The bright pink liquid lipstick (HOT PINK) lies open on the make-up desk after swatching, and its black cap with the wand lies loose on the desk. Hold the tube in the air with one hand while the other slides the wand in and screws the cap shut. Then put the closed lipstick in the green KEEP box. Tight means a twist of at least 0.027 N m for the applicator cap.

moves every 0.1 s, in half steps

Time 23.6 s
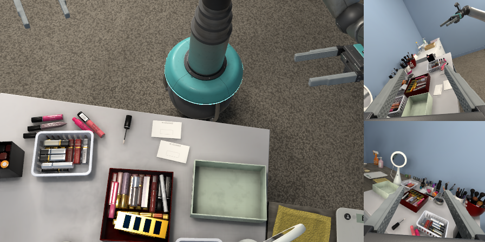C567 R423669381542508409410490458080e429706477 L568670354401507486490537592080e626704417

hold
R500504500 L500504500
R500516500e500516500 L500516500e500516500
R500530500e500530500 L500530500e500532500
R500542500e500540500 L500542500e500540500
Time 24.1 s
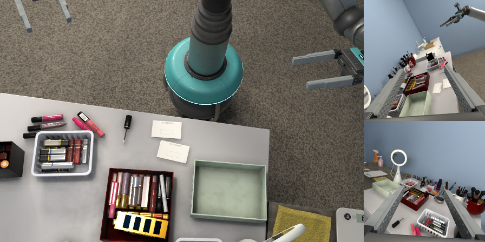C567 R423672381542508409410490458080e430710477 L568674354401507486490537592080e625708417

R500550500e504546501 L500550500e500544503
R500550500e504546501 L500550500e500546503
R500542500e500542500 L500542500e500542500
R500540500e500542500 L500540500e500542500
R500540500e500540500 L500540500e500540500
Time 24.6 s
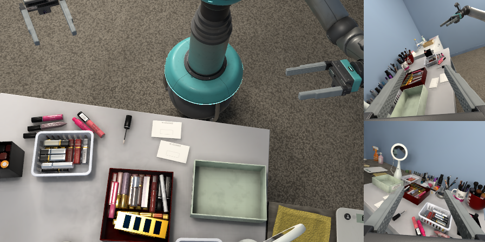C567 R423686381542508409410490458080e430722478 L568688354401507486490537592080e625720418

R500540500e500540500 L500540500e500540500
R500540500e500540500 L500540500e500540500
R500540500e500540500 L500538500e500540500
R500538500e499538499 L500538500e501538499
R500530500e496534499 L500532500e501536496
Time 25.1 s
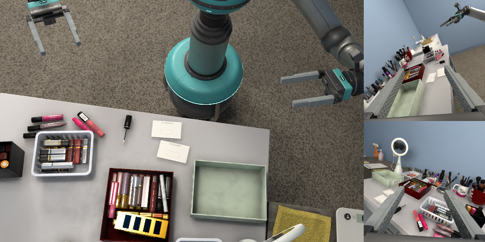C567 R423697381542508409410490458080e430733478 L568699354401507486490537592080e625731418

R500518500e493524499 L500518500e501526496
hold
L500500500
hold
hold
hold
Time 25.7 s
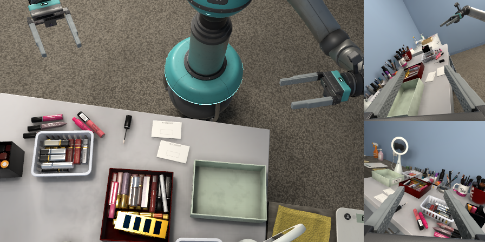C567 R423698381542508409410490458080e429736477 L568700354401507486490537592080e626734417

R510506484499504513476
R519512466495510528500
R533518443492518548500
R544526423492522565500
R551528416498518576500
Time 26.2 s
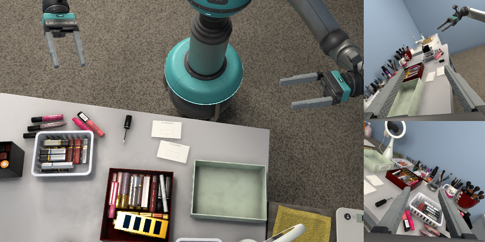C567 R430703369526516405415457469056e428735477 L568700354401507486490537592080e626734417

R550528420502514578500
R545524434505508569500
R535524447509504559500
R528522454512502554500e468424455
R519520463512500548500e480440452
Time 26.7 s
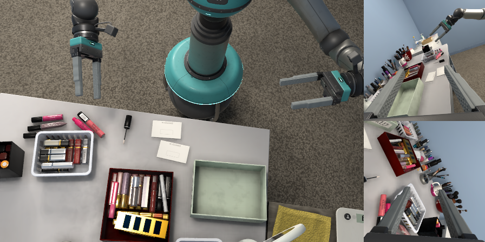C567 R441709351505532405454416470056e418716467 L568700354401507486490537592080e626734417

R512518470512498542500e495480448
R510516473513498541500e509518439
R515516470517494545500e518526425
R519524466525488558500e522516415
R519528466529480568500
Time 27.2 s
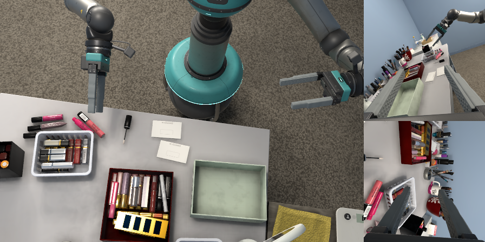C567 R445714342492546412497411454056e420717448 L568700354401507486490537592080e626734417

R515526470533474569500
R510526479536472569500
R506526486537468567500
R501524490539464563500
R497524497539460560500
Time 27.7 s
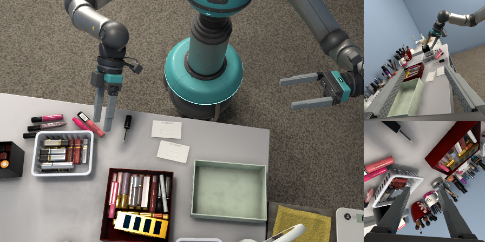C567 R448721337479566427561451438056e426712431 L568700354401507486490537592080e626734417

R494522503539458558500
R490522507542456555500e504468479
R487522510542456552500e503468483
R485520516542456552500e505474483
R485520519543454550500
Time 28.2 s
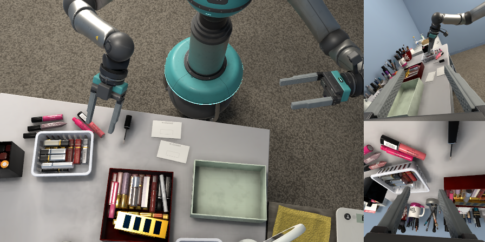C567 R445727339468578446593513464056e428705424 L568700354401507486490537592080e626734417

R480518520546452548500
R476518524547450546500
R475518526549450545500
R473518527550450543500
R473518530551450542500
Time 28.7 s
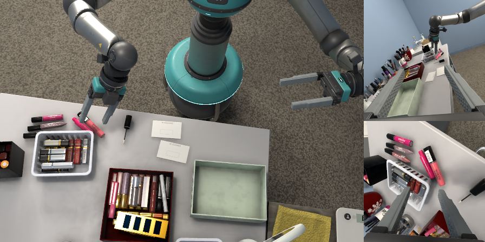C567 R439732346454582465580555524056e429700422 L568700354401507486490537592080e626734417

R472516531551452542500
R471514530553452540500
R473514527550456535500
R480510523538468524500
R489506514524482515500
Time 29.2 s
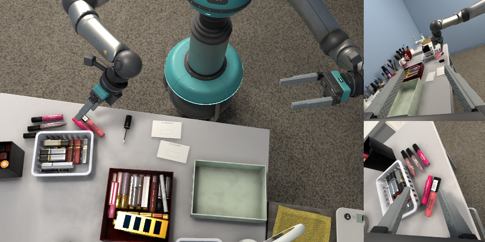C567 R431735354439577480541552575056e429698421 L568700354401507486490537592080e626734417

R494502506510492507500
hold
R500500500500500500500
hold
R496504496499504499469
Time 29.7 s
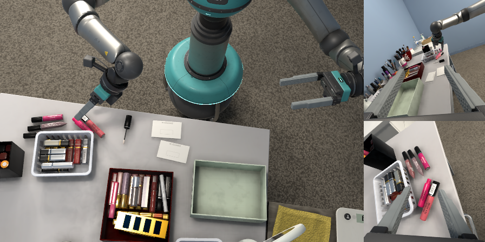C567 R431736354437576482536549579056e430698421 L568700354401507486490537592080e626734417

R484510490496514496500
R474518483496524493500
R469528478494530492500
R472530480493528493500
R483524489496514496500
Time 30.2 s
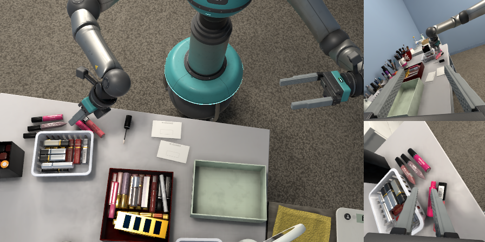C567 R424742350439579492556550566025e433700417 L568700354401507486490537592080e626734417

R496516496499504499500
hold
R500502500
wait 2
R500502500
R500506500
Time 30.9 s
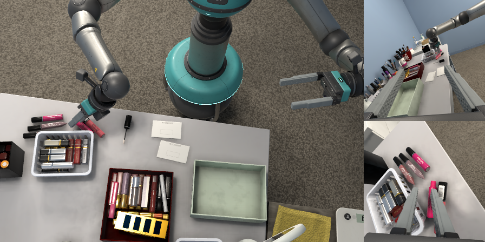C567 R424744350439579492556550566025e433701417 L568700354401507486490537592080e626734417

R500508500500498500500
R500508500
R500506500e499496501
R499506499
R500500500
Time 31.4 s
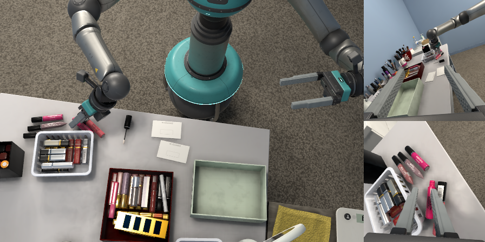C567 R424745350439579491556550566025e433701417 L568700354401507486490537592080e626734417

R500500500
hold
hold
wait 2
R503500503
R506500506
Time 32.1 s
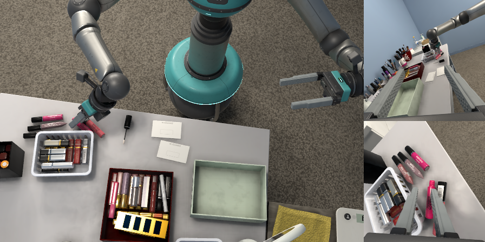C567 R424745350439579491556550566025e433701417 L568700354401507486490537592080e626734417

R507500510
R509500511
R509500511
R510500510
R506502506503500497500
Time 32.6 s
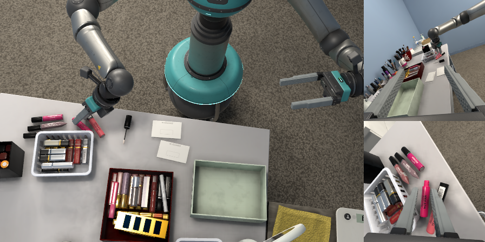C567 R426745352439579491555550566025e432701418 L568700354401507486490537592080e626734417

R501502501507500493500
R499504499513500490500
R497506494515500487500
R496508493517500486500
R494508494518500484500
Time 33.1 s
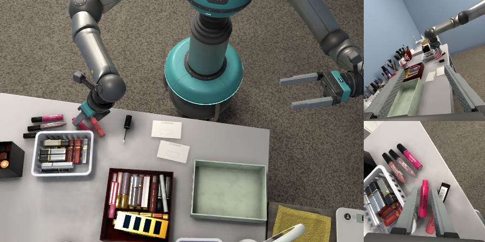C567 R426746352448585501560536571025e435700415 L568700354401507486490537592080e626734417

R494510494517500486500
R497510494513500490500
R499508499507500493500
R499504499503500497500
hold
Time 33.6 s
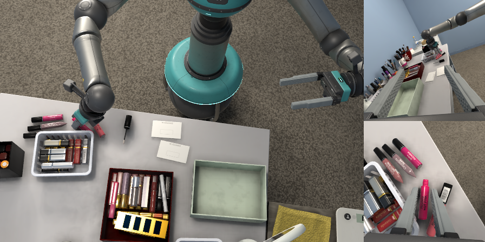C567 R425748351456589510563522574025e439700411 L568700354401507486490537592080e626734417

hold
hold
R500502500
R500504500
R501506501
R501506501
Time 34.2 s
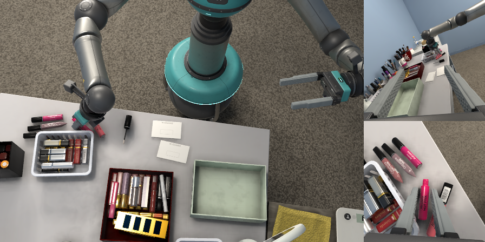C567 R425749351456589510563523574025e439700411 L568700354401507486490537592080e626734417

R500506500
R500508500
R500500500
hold
hold
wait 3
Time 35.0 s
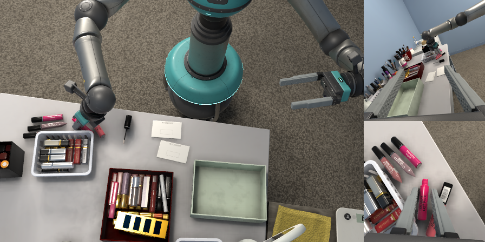C567 R425750351456589510563523574025e439701411 L568700354401507486490537592080e626734417

R500500500500500500493
hold
hold
R500500500500500500493
hold
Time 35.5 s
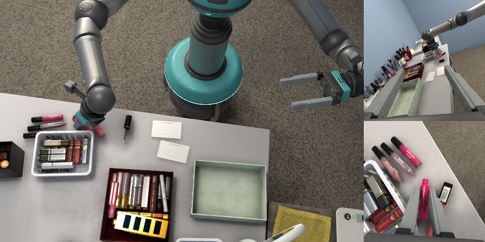C567 R425750351456589510563523574018e439701411 L568700354401507486490537592080e626734417

R500500500500500500493
hold
hold
R500502500
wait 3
R496498504 L489502503508498500465
R492492511 L475504506520496500500
R487480519 L456506513533492498500
R487470521 L439508516544490498500
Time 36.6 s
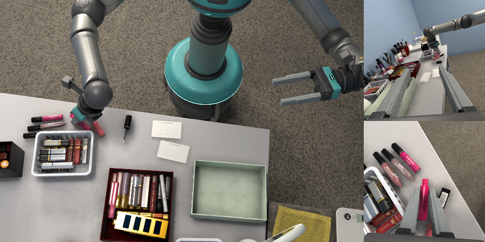C567 R423747354456589510563523574018e436700414 L560701356402511484486519597053e627734419

R489456520 L428510519551488497500
R494444514499502499500e486464511 L424512521554488494500
R501448504487504499500e480466520 L420514522552486492500
R506462491472506497500 L415516521552486490500
R510476482459508493500 L413520521549484487500
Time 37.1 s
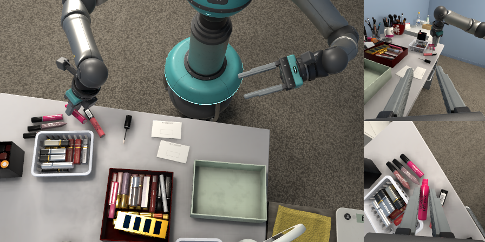C567 R423735355457590498566533568018e431694419 L538705361406528481473472592045e630728417

R512484473449510489500 L412524518544482487500
R515486470446510486500 L412526515537482485500
R517486469446508484500 L411528511531482483500
R517486469447506479500 L412530509521480481500
R518484470450504474500 L414534508514478480500
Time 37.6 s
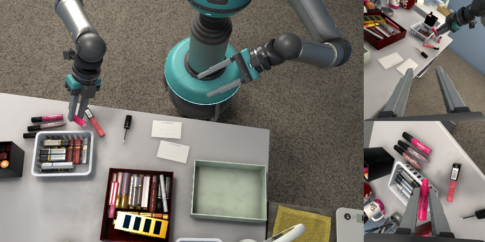C567 R427731347469584456577550541018e422697433 L514714365416549476452454575045e618723401

R520482472453504468500 L417538502508476480500
R521482470456504465500 L417538497500472480500
R521482470460502461500 L416540494491470480500
R522480471464500457500 L418540492486468480500
R522478471470500454500 L421540490481466482500
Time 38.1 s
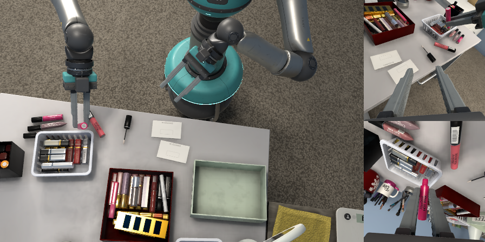C567 R433726338496568426593530522018e417700446 L490725364436561453426470560045e590722387

R522478471475500451500 L423540487476464485500
R522482474483500449500 L426540484472464486500e383498500
R520482477490500448500 L428536488467466488500e391458494
R520482477495500448500 L429534489466466489500e390406490
R518484479501500448500 L433536485466464492500e373398510
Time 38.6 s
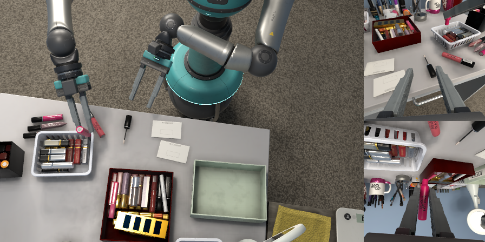C567 R439721332525553419597484520018e417702447 L470736361465548420407494537045e558712385

R517488483504500456500 L450528485470470496500e393436527
R511492489503500469500 L466518492480482497500e425476530
R508494494503500483500 L483510497490490499500e461494520
hold
hold
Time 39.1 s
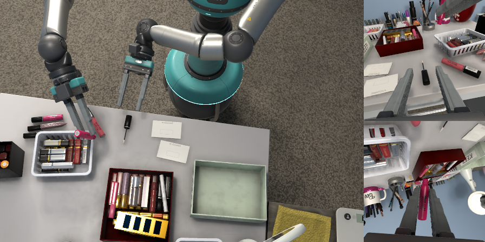C567 R441720329536549420591464519018e418703444 L463739359477537410403500525045e540704391

hold
L497516489503502500489e501496499
L496530476e497490500
L494538472e492490503
L493540476e489496506
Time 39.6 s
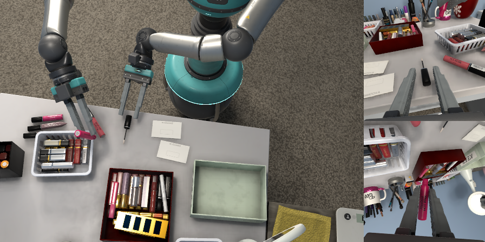C567 R441720330536549421592465519018e418704444 L462746354477538410403500525034e539702391

L496534484e496502504
L497522492
L500512497
L500504500
hold
L500500500
hold
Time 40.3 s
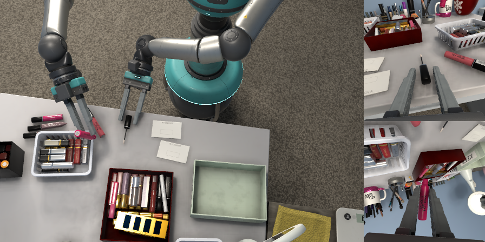C567 R441720330536549421592465519018e418703444 L462750352476538410403500525034e538703392

L501502499
hold
L500504500
L500506500
L500508500
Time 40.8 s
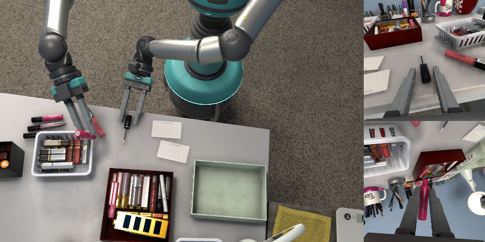C567 R441720330536549421592465519018e418703444 L462751352477538410403500525034e538704392

L500508500
L499506501
L500500500
hold
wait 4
L500500500500500500494
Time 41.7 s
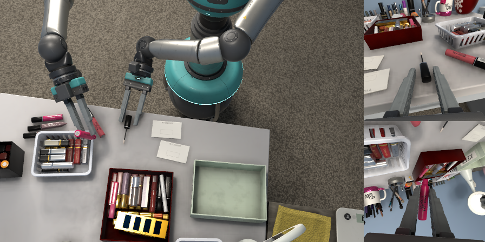C567 R441720330536549421592465519018e418703444 L462752352477538410403500525034e538704392

hold
hold
L499498501500500500494
hold
L500500500500500500494
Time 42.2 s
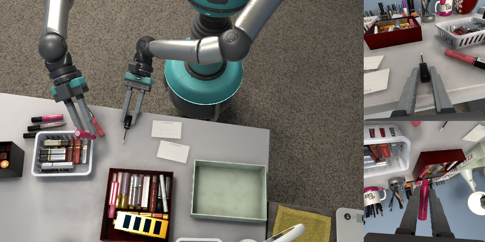C567 R441720330536549421592465519018e418703444 L462751352477538410403500525022e538704392

hold
L500500500500500500494
hold
hold
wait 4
R508500500501502496500 L500484503
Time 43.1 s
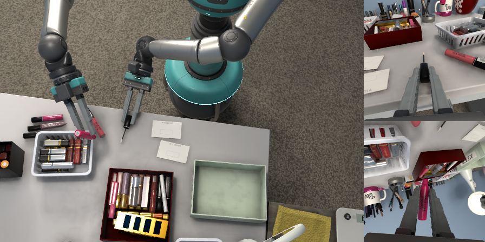C567 R441720330536549421592465519018e418703444 L462751352477538410403500525017e538704392

R518498501503504491500 L504466504501500501500
R533496501504506484500 L518454504513500507500
R547494501504508476500 L534448502524504515500
R559492502507510470500 L557454499544506526500
R564492501508512469500 L572462498558506535500
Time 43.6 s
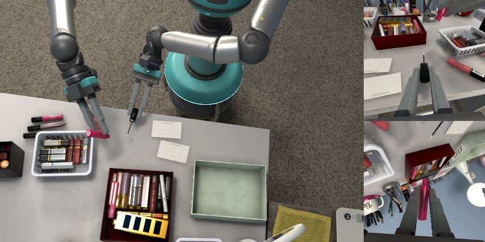C567 R451719330538546420585448511018e419704444 L470740353469551420405484526017e552697384

R568492499508510466500 L579466496565500539500
R568492502510510465500 L582468496570494537500
R567492504510510465500 L582466496571488533500e619498499
R568492502511510463500 L581466498571484530500e602494507
R568494502514508463500 L579464496570478529500e588502513
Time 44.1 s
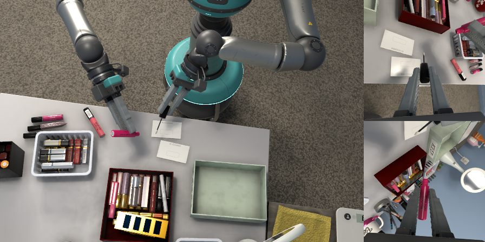C567 R470716330544540419564423497017e420706441 L492730353451577460417444494017e587696381

R567492504512506465500 L581464498571472528500
R567492504512506465500 L579464496568466525500
R567494504514506463500e513510479 L578464495564464523500
R569494504515504462500 L579464494562460525500
R568494505515504462500 L579462491558456526500
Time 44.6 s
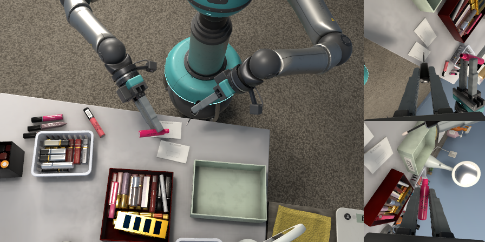C567 R489714331552533421534407483017e423709435 L514719351438578492444449435017e605698386

R567494504515504462500 L578462486554452528500
R567492504515502462500 L576460485550450532500
R568492505515500462500 L575460484547452538500
R565492505517500463500 L573458482543452542500
R567494504518500462500 L571460479539454549500
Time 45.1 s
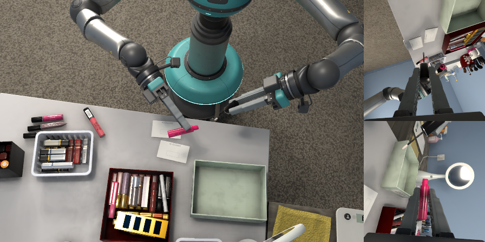C567 R507713332560524424499405469017e430718428 L535707347419557491496479402017e624701398

R567494504518500462500e534534474 L565462477534458553500
R561494504517500466500 L555466473532464559500
R551494505515498470500 L542470471527470561500
R538496504511498477500 L528480474519478552500
R524498501506500486500 L514490480513486538500
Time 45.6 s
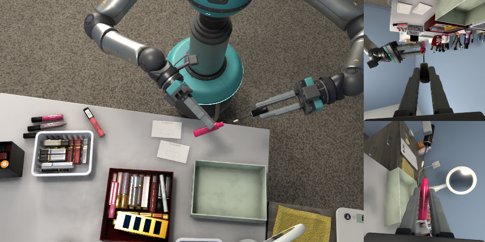C567 R523711333567516427472415455017e439726422 L549699339405515473529516406017e635709413

R510500501503500494500 L504496490507494521500
R503500500
hold
hold
hold
L500500500
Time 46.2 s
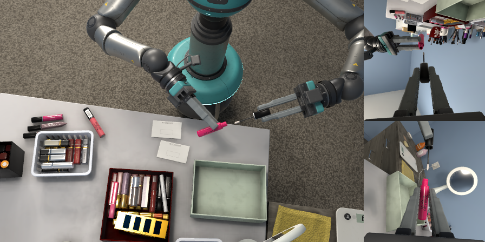C567 R524711333567515428470416454017e440727422 L549698338404507471530521407017e635712414

L496502501
L490504504500500497500
L483504506
L482506504500498497500
L479508502500498497500
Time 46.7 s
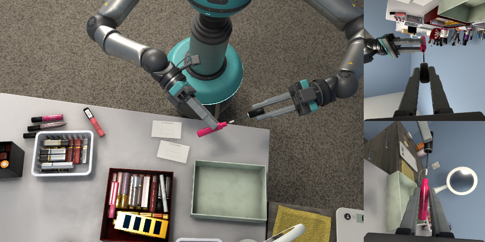C567 R524711333567515428470416454017e440727422 L545700339405509470531521407017e635711413

L482508499
L483508497
L479510496
L473512493
L469516492
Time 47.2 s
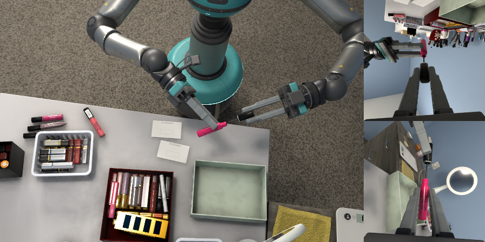C567 R524711333567515428470416454017e440727422 L539702338405509470531521407017e633713411

L470516493
L477510495
L486506497
hold
hold
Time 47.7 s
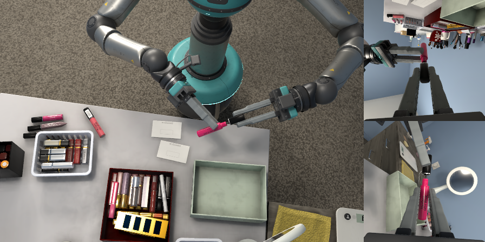C567 R524711333567515428470416454017e440727422 L535705337405509470531521407017e630714408

L500500500
hold
L497502500
L494506500
L493508499
L491506497
L491504497
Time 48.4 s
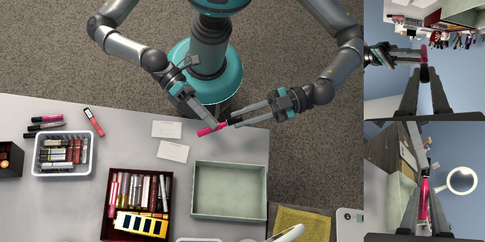C567 R524711333567515428470416454017e440727422 L533706337405509470531521407017e629715407

L496502496
L500502497
L500504500
L500504503
L499502504
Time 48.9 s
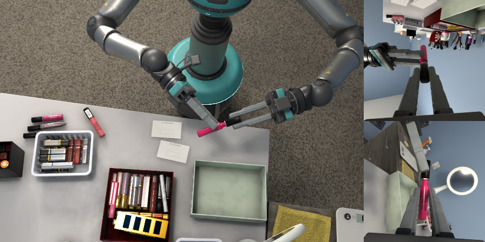C567 R524711333567515428470416454017e440727422 L533706336405509470531521407017e629715407

L499498504
L497496503
L497496500
L497498497
R500502500 L499500496
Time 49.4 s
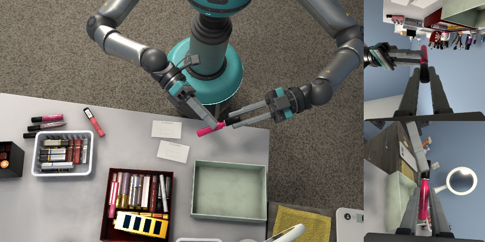C567 R524711333567515428470416455017e440727422 L532706336405509470531521407017e629715407

L501502496
L503502497
L503504500
L501504501
L496502501
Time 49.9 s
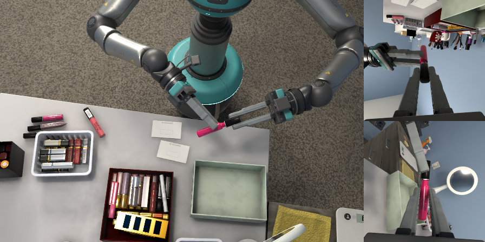C567 R524711333567515428470416454017e440727422 L532707336405509470531521407017e629715407

L492502500
L492502500
L493502499
L493502499
L493504499
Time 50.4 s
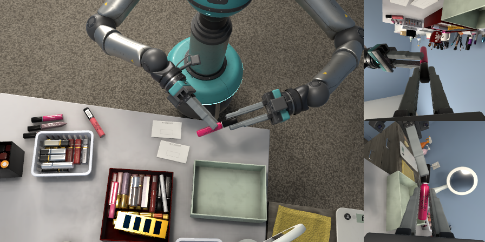C567 R524711333567515428470416454017e440727422 L530707336405509470531521407017e628716406

L493504499
L490504499
L490506499
R500500500500500500500 L501500501
hold
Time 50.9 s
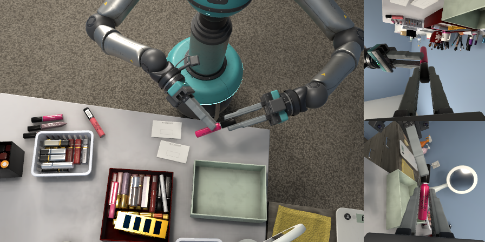C567 R523711333567515427470416454017e439727422 L530707336405509470531521407017e627716406

hold
hold
R500500500
hold
L500500500494504497500
L499500501465520490500
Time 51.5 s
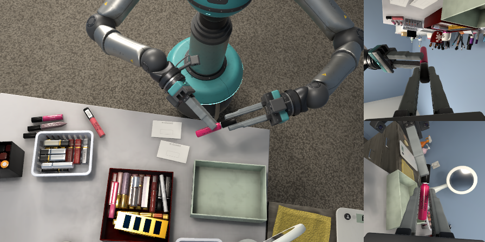C567 R523711333567515427470416455017e440727422 L530707336404509473528515405017e627716405

L497502503431536482500
L497502503409544478500
L497502506401548476500
L497502506398550476500
L497504506398552476500
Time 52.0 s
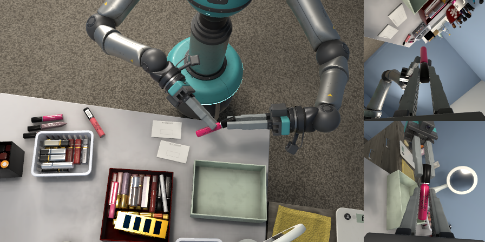C567 R523711333567515427470416455017e440728422 L530707336402519505483433428017e613718395

L496504507396552474500
L497504506396552474500
L497504506398554476500
L499504504398554476500
L500504506398554476500
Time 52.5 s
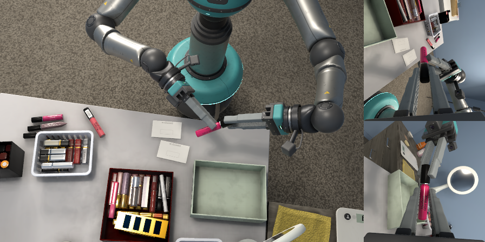C567 R523712333567516428470416454017e439727422 L530708336416553514453417528017e602705386

L500504503398552476500
L501506501396554474500
L501504501398554476500
L503504500398552476500
L501504499398552476500
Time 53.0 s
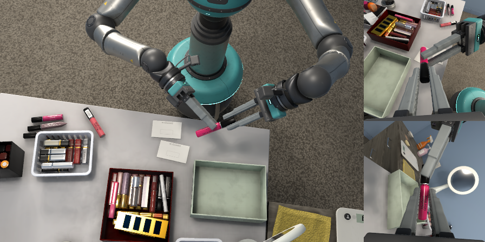C567 R523712333567516428471416454017e439727422 L530708336432572486475495597017e606701387

L503504497398552476500
L503502497398552476500
L503502497398552476500
L503500497399550474500
L503500497408546477500
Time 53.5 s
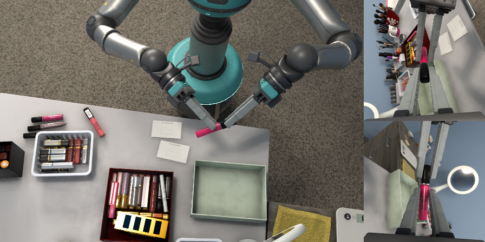C567 R523712333567516427471416454017e440727422 L530708336432557454525578558017e618708395

L501500499423538481500
L501500499453522488500
hold
hold
hold
L503502500500500500515
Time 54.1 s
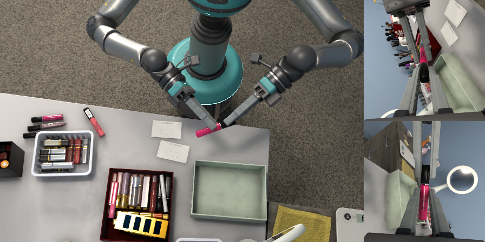C567 R523711332567516427470416454017e440727422 L530708336428547449537588530017e622711399

hold
hold
hold
L500500500524490507520
L500502500564474518500
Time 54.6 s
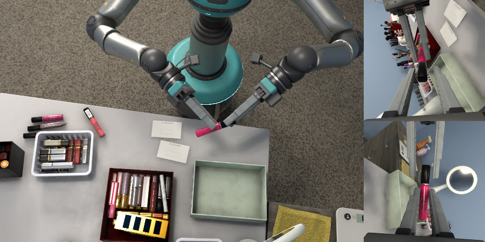C567 R523711333567515427470416455017e440727422 L530709335429550450534586537041e622711399

L500504500591462527500
L499502501599458530500
L499502501599458533500
L497502503598456534500
L499502504597454533500
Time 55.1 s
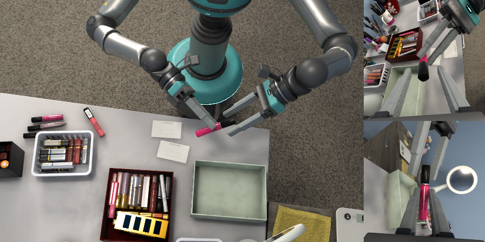C567 R523711333567515427470416455017e440727422 L530709336427564477489522597052e613707391

L497500503597452533500
L497500500594450533500
L497500500592448532500
L499498501594444530500
L500500500594442530500
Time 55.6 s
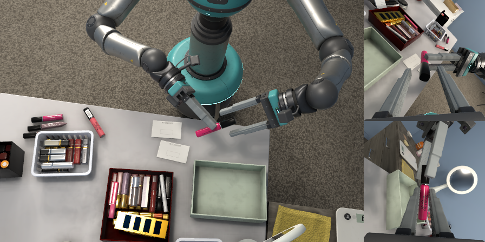C567 R523711333567515427470416454017e440727422 L529709336415553493454434559052e612709391

L499500499592442529500
L500500497592442526500
L499500499594442522500
L500500500595442520500
L501500499595442520500
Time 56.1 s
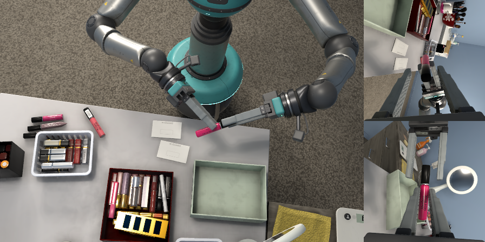C567 R523711333567515427470416455017e440727422 L529709336410542485466415460052e618711395

L501500499595444517500
L499500499596446519500
L499500499598448520500
L500500500601450523494
L500498500599452524500
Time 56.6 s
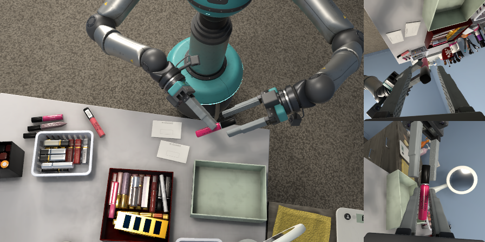C567 R523711333567515427470416455017e440727422 L529709336412543480514484402047e621707397

L501500501577464519494
L503500500537482508494
hold
L500500500500500500500
hold
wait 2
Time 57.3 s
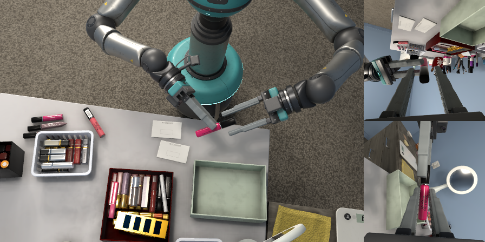C567 R523711333567515427470416455017e440727422 L529709336412543480531519407040e622706397

L499500499500500500494
hold
L500500500500500500494
L501500501500500500494
L500500500500500500494
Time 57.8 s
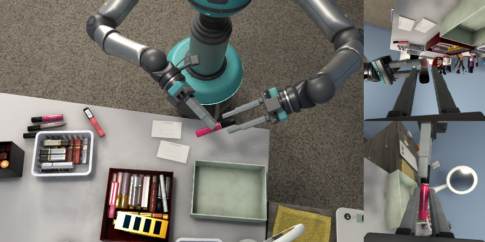C567 R523711333567515427470416455017e440727422 L529709336412543480531519407025e622706397

L500500500500500500494
L500500500500500500494
L500500500500500500494
L500500500500500500494
hold
L500500500
L500500500500500500494
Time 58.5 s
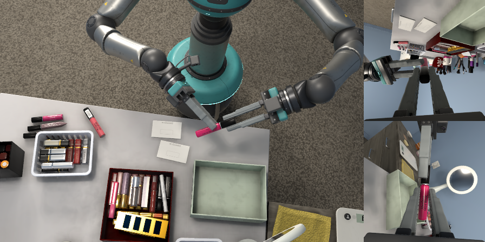C567 R523711333567515427470416455017e440727422 L529709336412543480530520407017e622706397

L500500500486506497500
L500500500463518492500
L500500500439530485500
L499500499419540480500
L499500501409544478500
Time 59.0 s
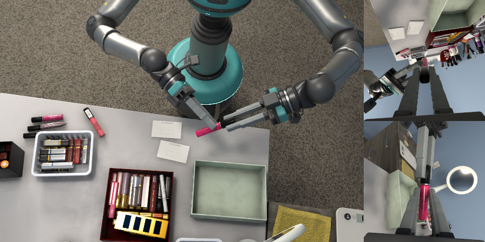C567 R523711333567515427470416454017e440727422 L529709335412543480510475404017e621708397

L499502501405546477500
L499502501405548477500
L499502501405548477500
L497502503405548477500
L499502504404548476500
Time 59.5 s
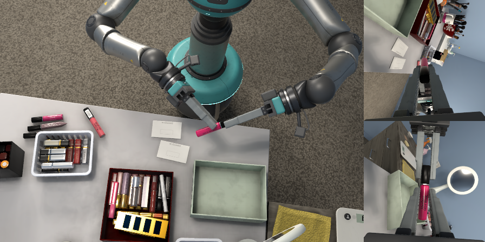C567 R524712333567516428470416454017e439727422 L529709335412543480466413465017e619711396

L499502504405548474500
L499504504406548476500
L500504503406548476500
L500504503405548474500
L500506503404548476500
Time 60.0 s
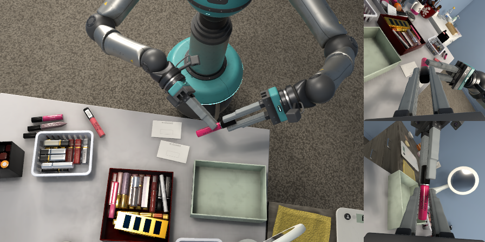C567 R524712333567516428471416454017e439727422 L529708335412543480454435561017e617713396

L500506503405548477500
L501506501406548476500
L501506501405546474500
L503506500405546474500
L501506499405546474500
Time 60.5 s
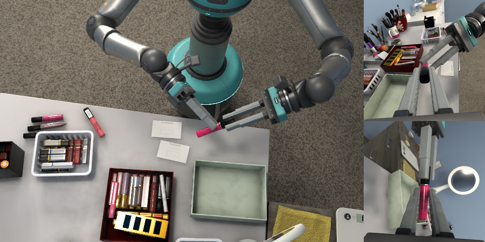C567 R524712333567516428471416454017e440727422 L529708336412542480489522597017e615716396

L501506499405546474500
L504506499404546476500
L504506499413542477500
L503506497429534481500
L503504497445526485500
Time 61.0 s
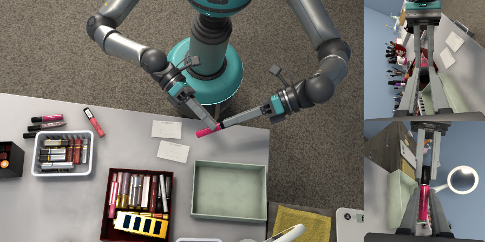C567 R524712332567516427470416454017e440727422 L528708336412543481530584546017e614718395

L503504497459518488500
L503504497474512492500
hold
hold
hold
L500500500500500500500
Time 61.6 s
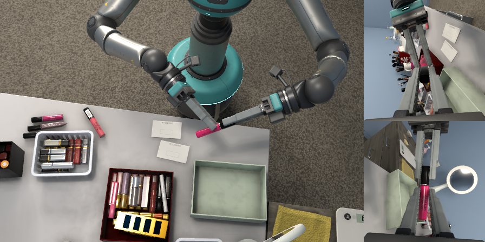C567 R523712332566515427470416455017e440728422 L528708336412543481538589524017e613718395

hold
hold
hold
L500500500
hold
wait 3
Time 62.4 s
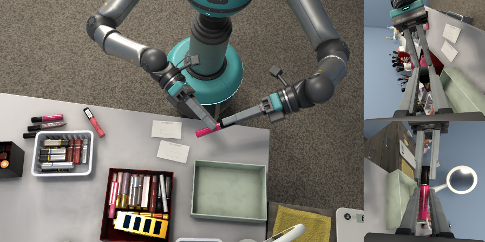C567 R523711333567515427470416455017e440727422 L528708336412543481538589525017e613718395

L500500500500500500519
hold
L500500500
hold
hold
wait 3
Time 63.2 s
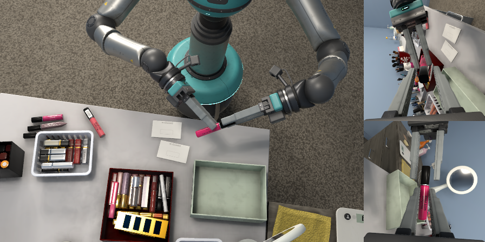C567 R523711333567515427470416455017e440727422 L528708336412543481538589525036e614718395

L506498500
L516498501499500499500
R499504496503502500500 L534490505
R493508487507504501500 L551478511
R494518469517508503500 L560472514
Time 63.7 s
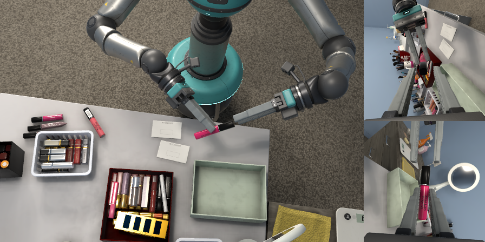C567 R522713330565519426469418452017e440727421 L537705338412543480538589524036e618716397

R501528448530516504500 L562470513
R509534433540524505500 L552474512
R512534428545530505500 L537482508
R511532432547532504500 L518490504
R509528439547534501500e573452440 L507496501
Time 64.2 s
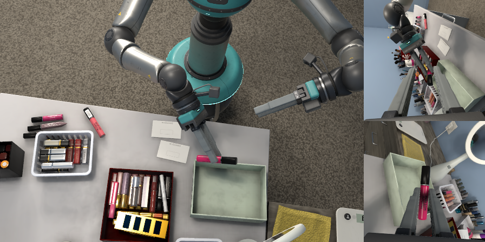C567 R525722313545551427457441432017e456721406 L547700340412543480538589524036e624713401

R507524450547536501500e572442447
R504522459547536501500 L500500500
R501520467545534500500
R497516475542534500500
R494512483537530500500
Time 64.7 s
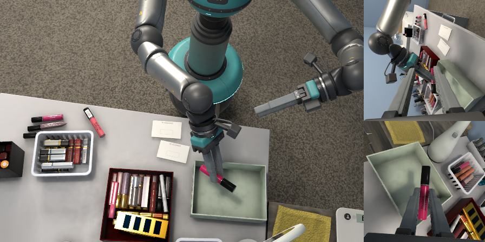C567 R525727304524579444434471431017e478704394 L547700340412543481538589524036e624713401

R496508490525522500500
R497506494514514500500
hold
R499502499501502501500
hold
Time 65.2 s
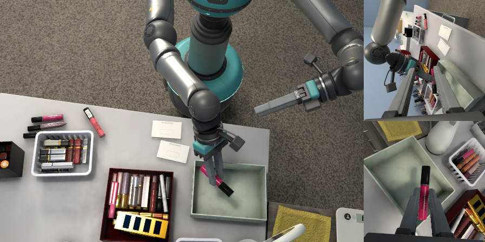C567 R525728303519585450428477435017e487697392 L547700340412543481538589524036e624713401

hold
R501514496
R503532494
R504550490
R506558486
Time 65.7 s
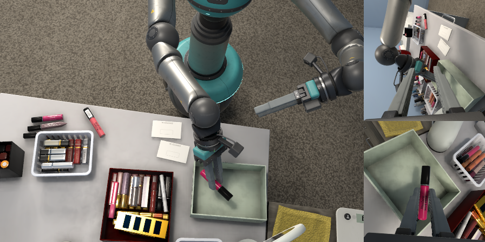C567 R525736301519585450428477435017e488699392 L547700340412543481538589524036e624713401

R507556484
R506550486
R504536490
R504524493
R501512496
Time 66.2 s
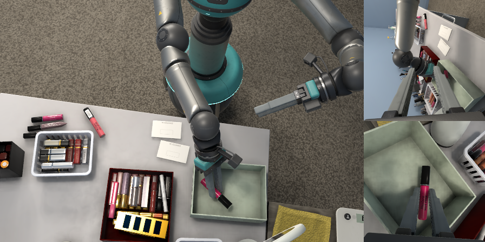C567 R527747298519585450428477434017e495701393 L547700340412543481538589524036e624713401

hold
hold
hold
R497504500
R497506500
R500508500
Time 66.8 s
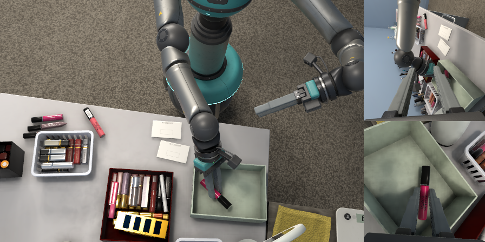C567 R526748298519585450428477435017e495701393 L547700340412543481538589524036e624713401

R501508501
R501510501
R500512500
R500498500
hold
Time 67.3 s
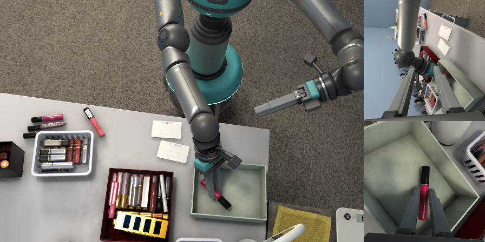C567 R527748298519585450428477434017e496701393 L547700340412543481538589524036e624713401

R500496500
hold
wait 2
R500498500
R500496500500502500511
hold
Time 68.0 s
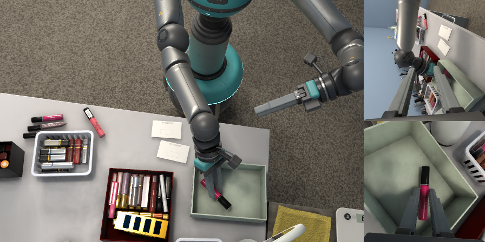C567 R527748298518585450428477435022e495701393 L547700340412543481538589524036e624713401

R500500500500500500500
hold
hold
hold
hold
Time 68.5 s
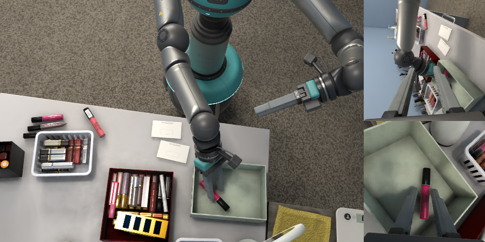C567 R527748298518585450428477435028e495701393 L547700340412543481538589524036e624713401

R499488507
R494474514
R490458524
R489444531500500500508
R488434535
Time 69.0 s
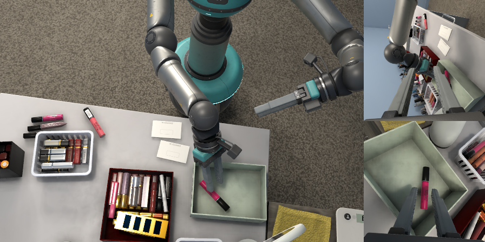C567 R525739303518584449427477435030e486704393 L547700340412543481538589524036e624713401

R488430535
R489426534
R489426531
R492440526e480474500
R495460517
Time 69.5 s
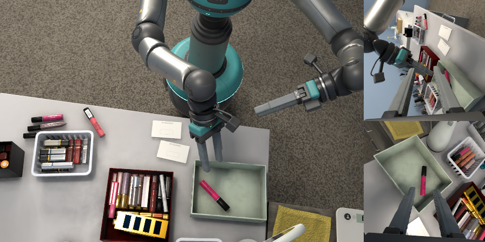C567 R522720312518584449427477436036e478700393 L547700340412543481538589524036e624713401

R497480509
hold
hold
hold
R501500499500498500500
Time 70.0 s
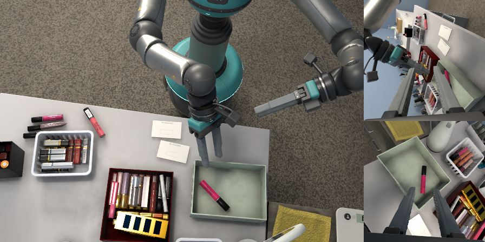C567 R521717313518584449427477435036e477699393 L547700340412543481538589524036e624713401

hold
R500500500
hold
hold
hold
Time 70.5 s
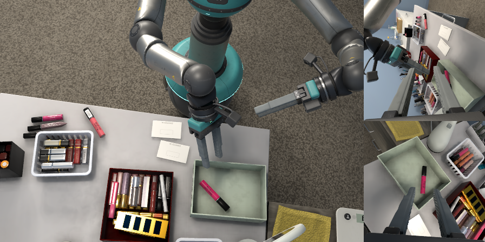C567 R521717313519584450428477435036e477699393 L547700340412543481538589524036e624713401

hold
hold
hold
hold
hold
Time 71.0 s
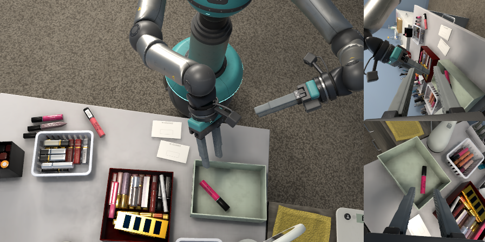C567 R521717313519584450428477435036e477699393 L547700340412543481538589524036e624713401

done
